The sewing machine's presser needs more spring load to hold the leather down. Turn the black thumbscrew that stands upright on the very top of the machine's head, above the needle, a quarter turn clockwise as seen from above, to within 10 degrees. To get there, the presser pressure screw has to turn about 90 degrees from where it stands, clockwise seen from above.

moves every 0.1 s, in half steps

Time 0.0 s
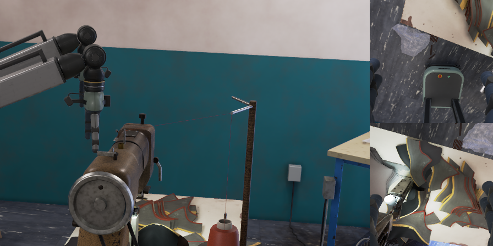C514 R442623676500600500479500598126t500425646i512574647m488574647e419571671 L424616759500600500521500402126t500575645i512426647m488426647e401565754

R500498500 L500498500
R500492500 L500492500
R500480500e500482500 L499480499e500482500
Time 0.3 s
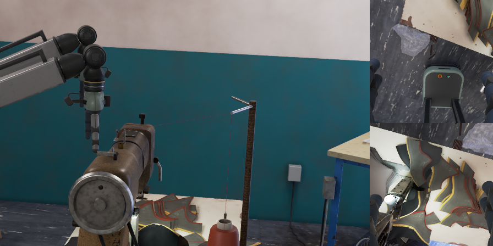C514 R442622676500600500479500598126t500425646i512574647m488574647e419571671 L424616759500600500521500402126t500575645i512426647m488426647e401565754

R497462500e500464500 L497462500e500464500
R497444500e500448500 L497444500e500448500
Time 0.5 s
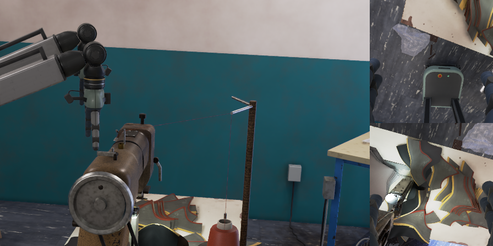C514 R442620676500600500479500598126t500425646i512574647m488574647e419568671 L424613759500600500521500402126t500575645i512426647m488426647e401563754

R497436500e500440500 L500436500e500440500
R500442500e500444500 L500442500e500444500
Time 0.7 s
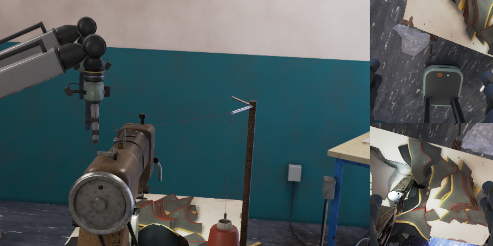C514 R442614676500600500479500598126t500425646i512574647m488574647e419563671 L424608759500600500521500402126t500575645i512426647m488426647e401557754

R500452500e500454500 L500452500e500454500
R500460500e500460500 L500460500e500460500
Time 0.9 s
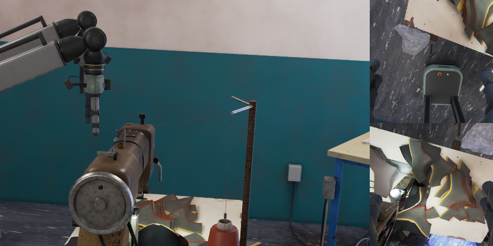C514 R442611676500600500479500598126t500425646i512574647m488574647e419558671 L424604759500600500521500402126t500575645i512426647m488426647e401553754

R500454500e500456500 L500454500e500456500
R500456500e500456500 L499456499e500456500
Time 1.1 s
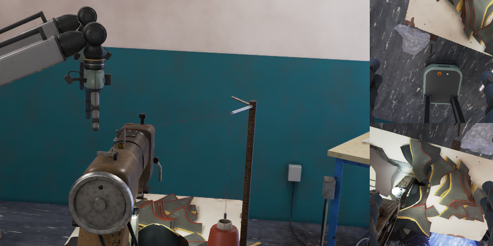C514 R442606676500600500479500598126t500425646i512574647m488574647e419555671 L424600759500600500521500402126t500575645i512426647m488426647e401549754

R499466499e500466500 L497466500e499468499
hold
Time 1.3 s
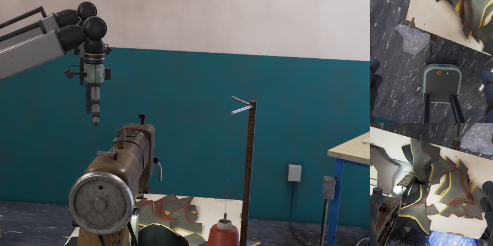C514 R442603676500600500479500598126t500425646i512574647m488574647e419551671 L424596759500600500521500402126t500575645i512426647m488426647e401545754

hold
hold
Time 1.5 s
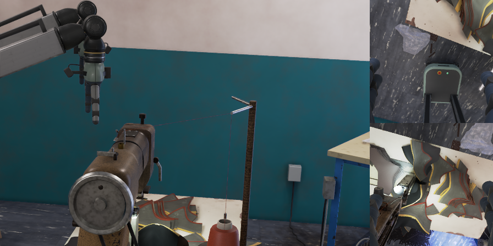C514 R442602676500600500479500598126t500425646i512574647m488574647e419551671 L424596759500600500521500402126t500575645i512426647m488426647e401545754

R499496501 L500496500
hold
hold
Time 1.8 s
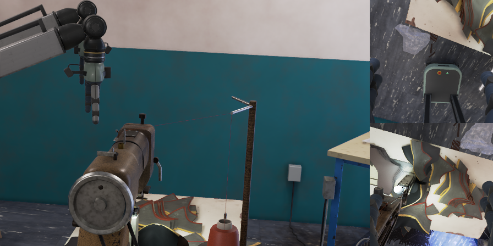C514 R442602676500600500479500598126t500425646i512574647m488574647e419551671 L424596759500600500521500402126t500575645i512426647m488426647e401545754

R507488493503494494500t500510500i500490500m500490500
R516478485508490488500t500512500i500488500m500488500
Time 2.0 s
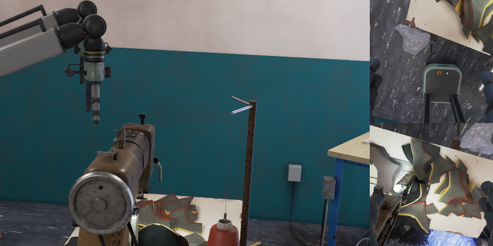C514 R443601676502600501477499597122t500430646i512569647m488569647e419550671 L424596759500600500521500402126t500575645i512426647m488426647e401545754

R526466475511484479500t500511500i500489500m500489500
R535460470514478474500t500508499i500490499m500490499
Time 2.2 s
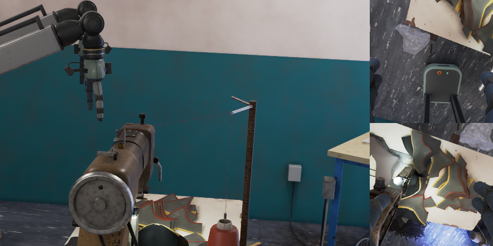C514 R445598674508600505472498596108t500437646i512562647m488562647e418548668 L424596759500600500521500402126t500575645i512426647m488426647e401545754

R541460465514476471500t500507500i500489500m500489500
R544460462515474469500t500506500i500489500m500489500
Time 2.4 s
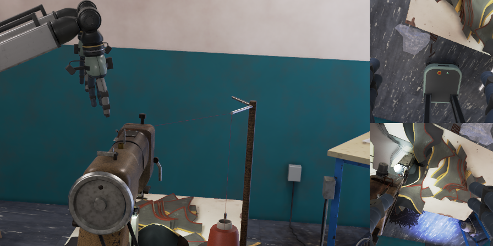C514 R448596672514599509466497594099t500440646i512557647m488557647e417546663 L424596759500600500521500402126t500575645i512426647m488426647e401545754

R545464461515474469500t500506500i500488500m500488500
R545468461515474469500t500507500i500489500m500489500
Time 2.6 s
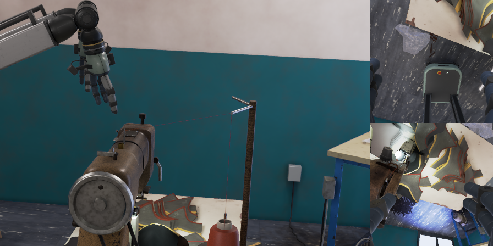C514 R453592668524596516456496590087t500444646i512548647m488548647e416544657 L424596759500600500521500402126t500575645i512426647m488426647e401545754

R548472461515476469500t500507500i500489500m500489500
R550476459515476469500t500508500i500488500m500488500
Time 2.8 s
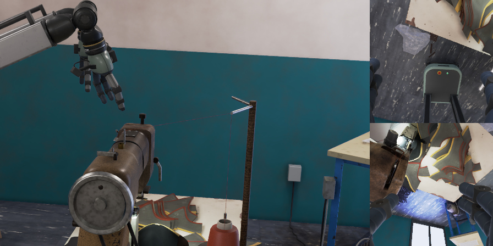C514 R458590664531592523449496586076t500449646i512542647m488542647e416544651 L424596759500600500521500402126t500575645i512426647m488426647e401545754

R551480458517476471500t500509500i500489500m500489500
R551484458517474471500t500509500i500495500m500495500
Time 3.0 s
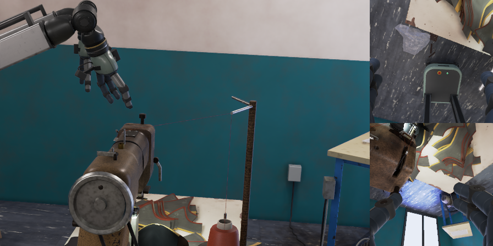C514 R461588662535589528444496583067t500452646i512537647m488537647e417544644 L424596759500600500521500402126t500575645i512426647m488426647e401545754

R551486458518474470500t500509500i500496500m500496500
R552490457517474468500t500509500
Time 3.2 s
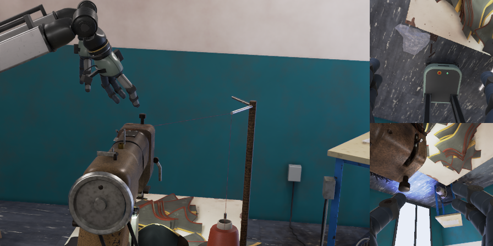C514 R467587657542583537436498577058t500459646i512534647m488534647e419546638 L424596759500600500521500402126t500575645i512426647m488426647e401545754

R552492457515476469500t500502499i500496499m500496499
R552494457515476469500t500510498i500490498m500490498
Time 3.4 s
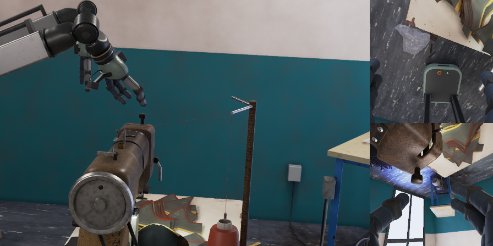C514 R472586654546577544430500572054t500462646i512532646m488532646e421548631 L424596759500600500521500402126t500575645i512426647m488426647e401545754

R544496465512480475500t500504499i500497499m500497499
R532498473509486481500t500512498i500494499m500494499
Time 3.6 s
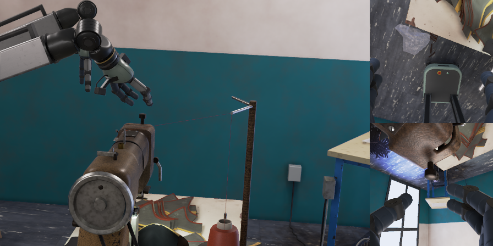C514 R476586650549572550426503567044t500467645i512528646m488528646e423551624 L424596759500600500521500402126t500575645i512426647m488426647e401545754

R516498485506492489500t500500501i500505501m500505501
R507498493t500498501
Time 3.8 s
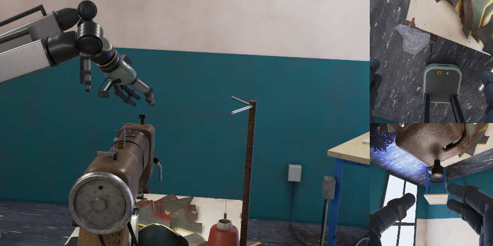C514 R478586649550569553425504566042t500469645i512529646m488529646e424552621 L424596759500600500521500402126t500575645i512426647m488426647e401545754

hold
hold
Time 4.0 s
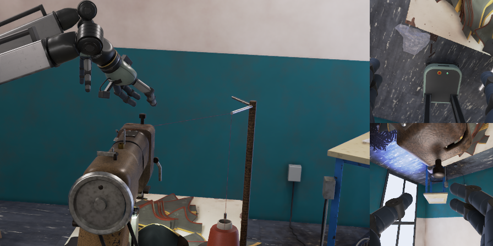C514 R478586649550569553424504565048t500467645i512532646m488532646e425553621 L424596759500600500521500402126t500575645i512426647m488426647e401545754

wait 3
R497498503
R497496503
hold
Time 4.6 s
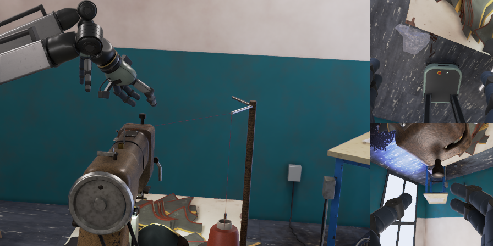C514 R478586649550569553425504565050t500466645i512533647m488533647e424553621 L424596759500600500521500402126t500575645i512426647m488426647e401545754

hold
hold
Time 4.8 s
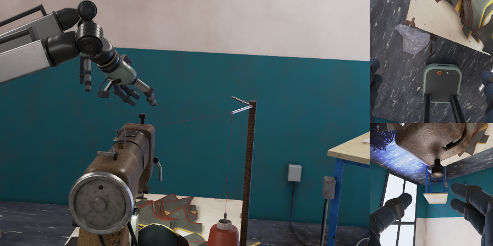C514 R478586650550569553425504565050t500466645i512533647m488533647e424553621 L424596759500600500521500402126t500575645i512426647m488426647e401545754

R494510505498500504500t500505500i500495500m500495500
R491522511497500506500t500510500i500490500m500490500
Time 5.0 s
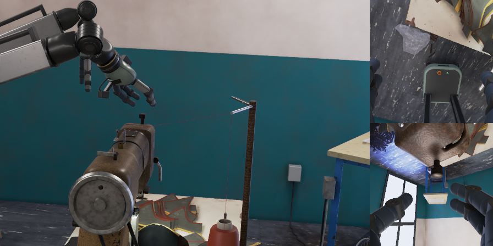C514 R477587650549570553425504565046t500468645i512531647m488531647e424553621 L424596759500600500521500402126t500575645i512426647m488426647e401545754

R491536514497500508500t500506499i500495499m500495499
R495540513495500510500t500504500i500496500m500496500
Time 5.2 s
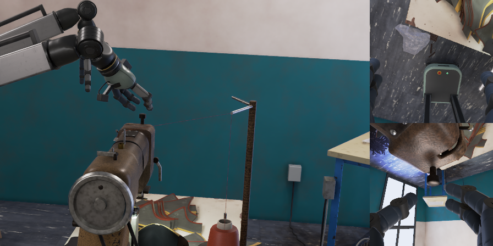C514 R477589651548571552424503565036t500473645i512526646m488526646e424555623 L424596759500600500521500402126t500575645i512426647m488426647e401545754

R500538508495498510500t500505499i500497499m500497499
R503532506497498508500t500513497i500491498m500491498
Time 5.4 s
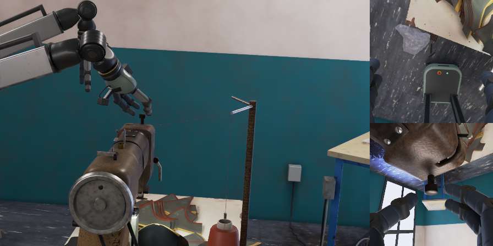C514 R477594652545573551424501565032t500475645i512525646m488525646e425557624 L424596759500600500521500402126t500575645i512426647m488426647e401545754

R501522504t500509500i500491500m500491500
R500514503498500504500t500503500i500497500m500497500
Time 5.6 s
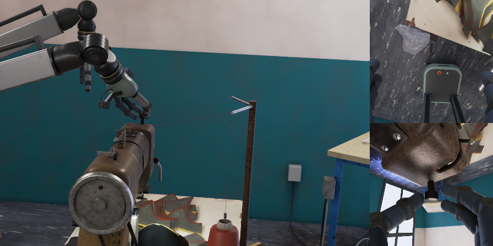C514 R477596652544574551424500565019t500482644i512519645m488519645e427558624 L424596759500600500521500402126t500575645i512426647m488426647e401545754

Rt500510497i500491498m500491498
Rt500519491i500486494m500486494
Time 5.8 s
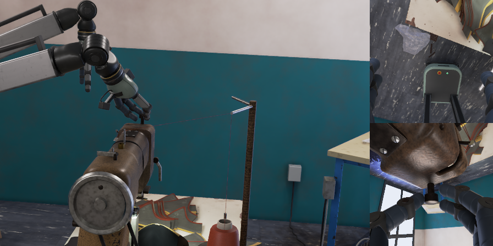C514 R477597652543575550424500565015t500484644i512516645m488516645e427559624 L424596759500600500521500402126t500575645i512426647m488426647e401545754

Rt500522490i500483494m500482494
Ri500487496
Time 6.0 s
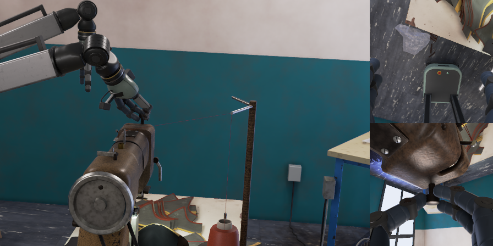C514 R477597652543575550424500565009t500486643i512510642m488514644e427559624 L424596759500600500521500402126t500575645i512426647m488426647e401545754

Rt500519491i500491498m500485495
Rt500520491m500484494
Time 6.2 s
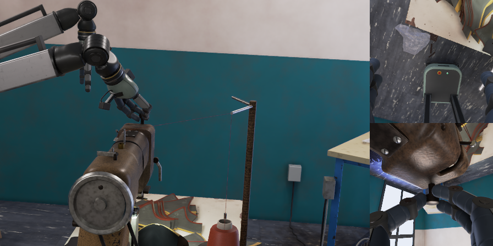C514 R477597652543575550424500565008t500486643i512509643m488514645e427559624 L424596759500600500521500402126t500575645i512426647m488426647e401545754

Rt500521490i500492497
Ri500491497
R497498503500502500500
R497498503500504500500
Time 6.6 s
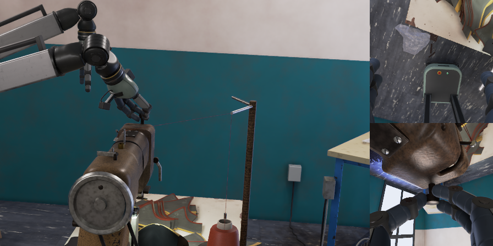C514 R477597652543575550424500565008t500486644i512509643m488514645e427559624 L424596759500600500521500402126t500575645i512426647m488426647e401545754

R496498504500512500500
R496498504500520500500
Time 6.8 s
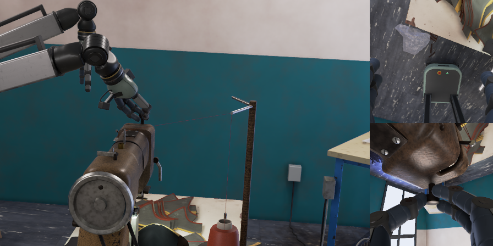C514 R477597652544575549426500567008t500487644i512509644m488514645e427559625 L424596759500600500521500402126t500575645i512426647m488426647e401545754

R494498505500530500500
R496498507500538500500
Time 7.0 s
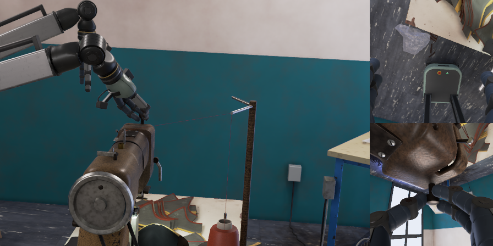C514 R477597652548575546431500573008t500486644i512509644m488514645e424559627 L424596759500600500521500402126t500575645i512426647m488426647e401545754

R496498507499544499500
R496498507500546497500m500483493
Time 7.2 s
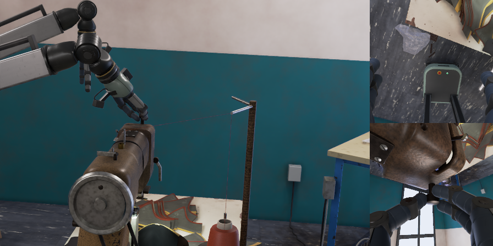C514 R477597652552575541438500579008t500487644i512509644m488514645e421559631 L424596759500600500521500402126t500575645i512426647m488426647e401545754

R496498507500546497500
R497498508500546500500
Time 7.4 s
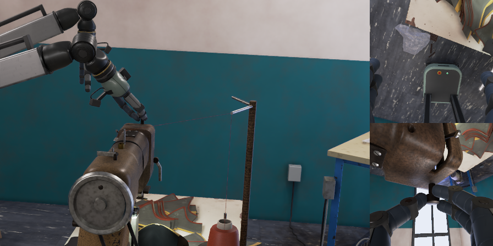C514 R477597652559575531453500588008t500487644i512509644m488514645e417559635 L424596759500600500521500402126t500575645i512426647m488426647e401545754

R497498508500546500500
R498498507500546500500
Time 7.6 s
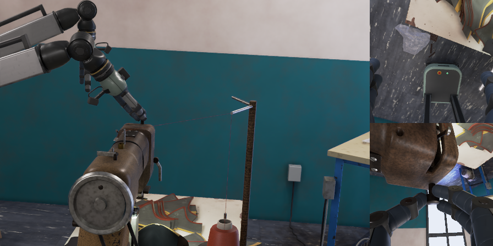C514 R477597652562575523466500594008t500487644i512509644m488514645e415559639 L424596759500600500521500402126t500575645i512426647m488426647e401545754

R498498507500548500500
R498498507500548500500
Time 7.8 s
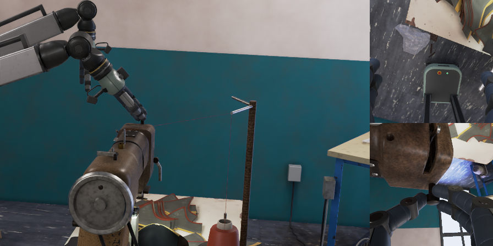C514 R476597653564575514479500598008t500487644i512509644m488514645e414559644 L424596759500600500521500402126t500575645i512426647m488426647e401545754

R500498506499546499500
R500498506499546499500
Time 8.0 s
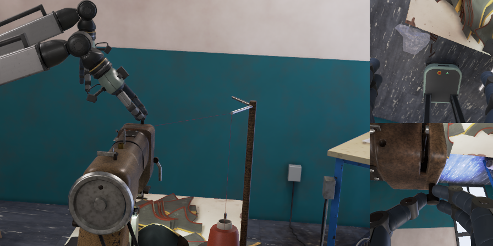C514 R476597653566575505493500600008t500487644i512509644m488514645e413559649 L424596759500600500521500402126t500575645i512426647m488426647e401545754

R501498507499546499500
R501498507501546499500
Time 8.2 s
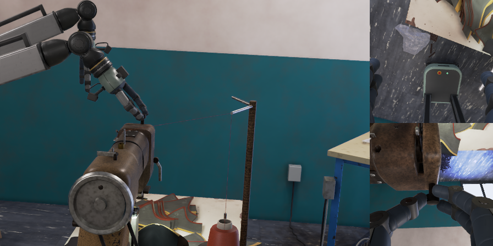C514 R476597653566575495507500600008t500487644i512509644m488514645e413559654 L424596759500600500521500402126t500575645i512426647m488426647e401545754

R503498506501546499500
R503498506500546500500
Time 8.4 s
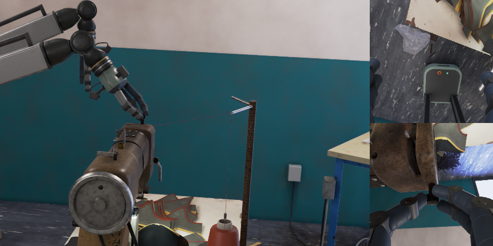C514 R476597653565575489517500599008t500487644i512509644m488514645e413559658 L424596759500600500521500402126t500575645i512426647m488426647e401545754

R503498506500548500500
R504498504499548499500
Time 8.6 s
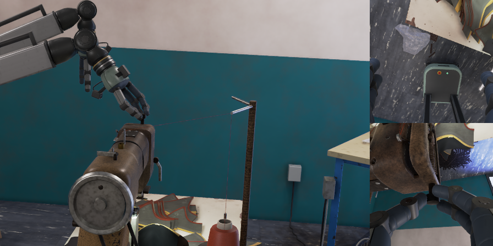C514 R476597653562575478534500594008t500487644i512509644m488514645e415559663 L424596759500600500521500402126t500575645i512426647m488426647e401545754

R504498504499546499500
R504498504499544499500
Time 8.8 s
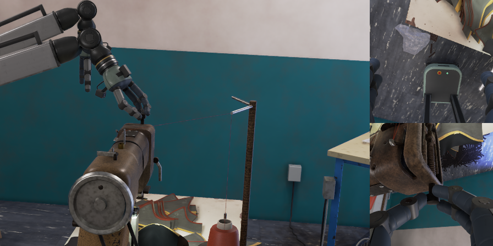C514 R476597654559575469547500588008t500487644i512509644m488514645e417559668 L424596759500600500521500402126t500575645i512426647m488426647e401545754

R504498502500540500500
R504498502500532500500
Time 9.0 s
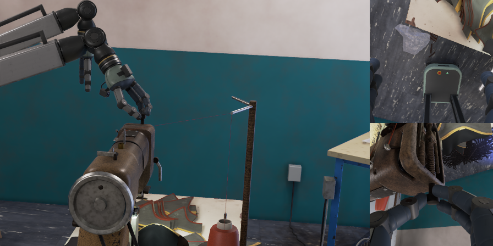C514 R476597654554575462557500582008t500487644i512509644m488514645e420559672 L424596759500600500521500402126t500575645i512426647m488426647e401545754

R503498500500522500500
R503498500500514500500
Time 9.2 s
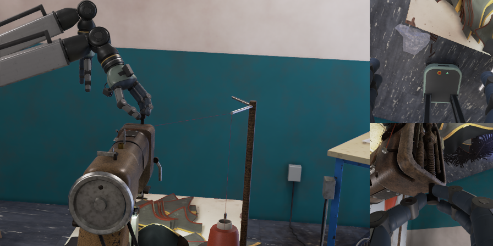C514 R476597654551575458563500577008t500487644i512509644m488514645e422559674 L424596759500600500521500402126t500575645i512426647m488426647e401545754

R501498499500508500500
Rt500515493i500493497m500486494
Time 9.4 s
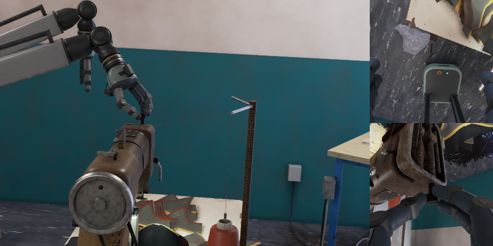C514 R476597654550575457566500575008t500487644i512509644m488514645e423559675 L424596759500600500521500402126t500575645i512426647m488426647e401545754

R501498499500504500500t500505498i500498499m500495498
Rt500499500i500501500m500501500
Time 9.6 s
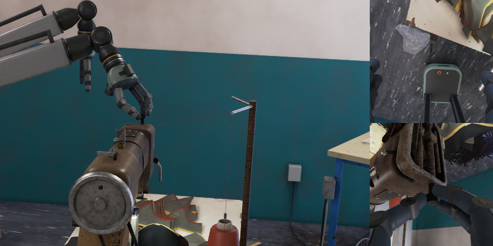C514 R476597654550575456566500575009t500486644i512509644m488514645e423559675 L424596759500600500521500402126t500575645i512426647m488426647e401545754

Rt500497500i500503500m500503500
Rt500496500i500505501m500505500
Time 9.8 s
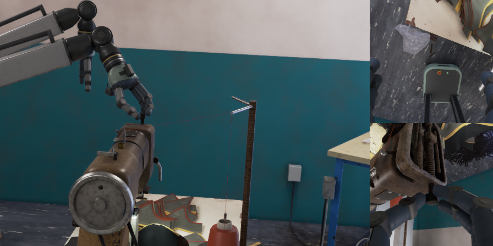C514 R477597654549575456567500574012t500484644i512510643m488516645e423559676 L424596759500600500521500402126t500575645i512426647m488426647e401545754

Rt500487501i500517502m500513501
Rt500486501i500520502
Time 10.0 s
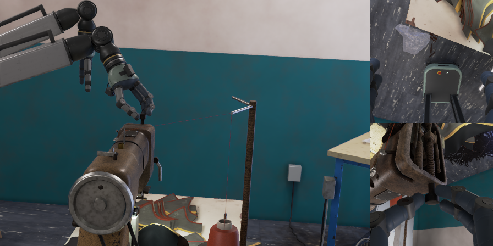C514 R477597654549575456567500574020t500481644i512515644m488520645e424559675 L424596759500600500521500402126t500575645i512426647m488426647e401545754

Rt500490501i500516502m500508501
Ri500506501
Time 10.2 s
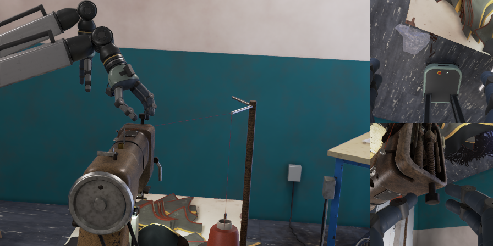C514 R477597654549575456567500574039t500472645i512528646m488527646e424559675 L424596759500600500521500402126t500575645i512426647m488426647e401545754

Ri500500501
R499498499
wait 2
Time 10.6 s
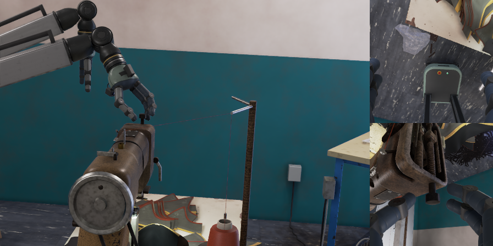C514 R477597654549575456567500574040t500471645i512528647m488528646e424559675 L424596759500600500521500402126t500575645i512426647m488426647e401545754

R497486500t500488500i500512500m500513500
R494472503t500476500i500524500m500525500
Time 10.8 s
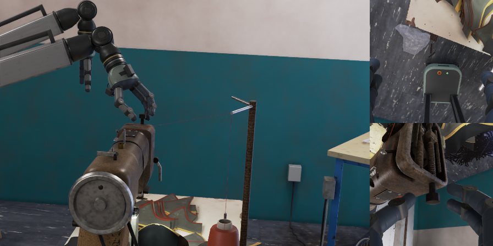C514 R477596654549575456567500574043t500469645i512529647m488529646e424558675 L424596759500600500521500402126t500575645i512426647m488426647e401545754

R487452507499500499500t500476500i500525500m500525500
R478438509t500483500
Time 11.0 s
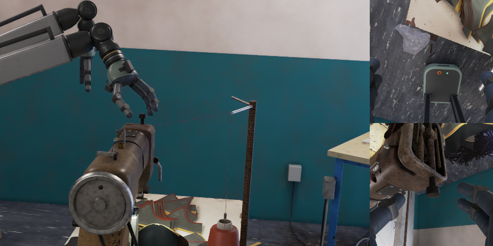C514 R476593654549575456567500574077t500452646i512546647m488547647e423555676 L424596759500600500521500402126t500575645i512426647m488426647e401545754

R471430510
R466432510
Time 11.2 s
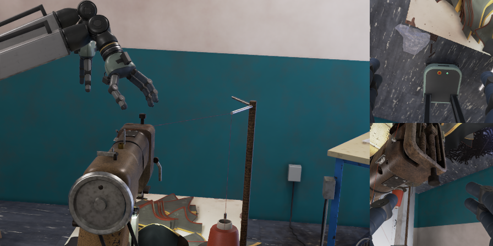C514 R474587655550574455567500574090t500446646i512553647m488553647e421551677 L424596759500600500521500402126t500575645i512426647m488426647e401545754

R467448506
R473464503
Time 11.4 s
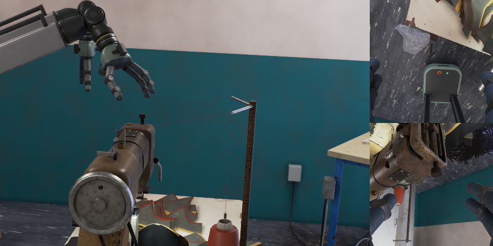C514 R471582656550574455567500574092t500445646i512554647m488554646e418546677 L424596759500600500521500402126t500575645i512426647m488426647e401545754

R483480502501500501500
hold
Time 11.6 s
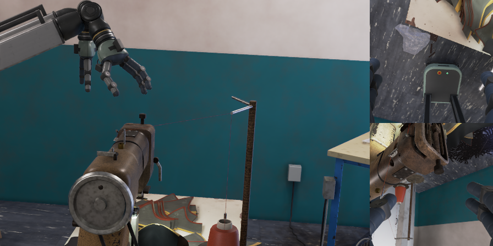C514 R469580656550575456567500574092t500445646i512554647m488554646e417544677 L424596759500600500521500402126t500575645i512426647m488426647e401545754

R497496500
hold
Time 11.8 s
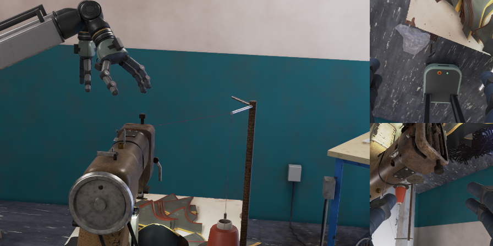C514 R469579656549575456567500574092t500445646i512554647m488554646e417544677 L424596759500600500521500402126t500575645i512426647m488426647e401545754

hold
hold
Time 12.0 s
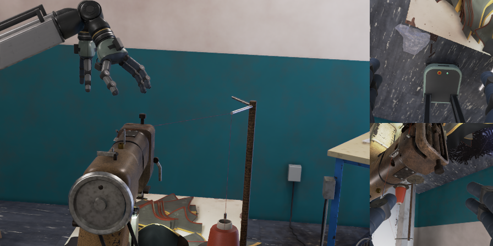C514 R469579656549575456567500574092t500445646i512554647m488554646e417544677 L424596759500600500521500402126t500575645i512426647m488426647e401545754

hold
hold
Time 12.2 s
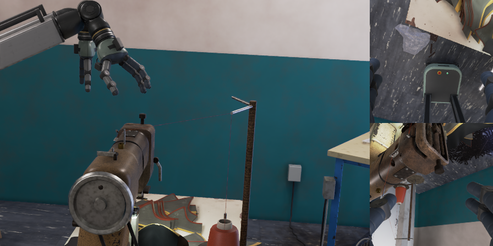C514 R469579656549575456567500574092t500445646i512554647m488554646e417544677 L424596759500600500521500402126t500575645i512426647m488426647e401545754

hold
hold
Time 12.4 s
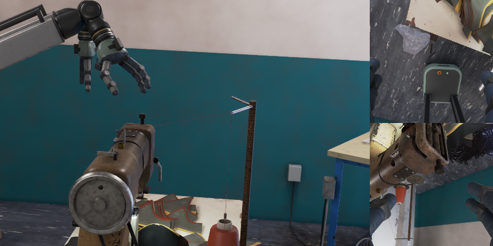C514 R469579656549575456567500574092t500445646i512554647m488554646e417544677 L424596759500600500521500402126t500575645i512426647m488426647e401545754

done
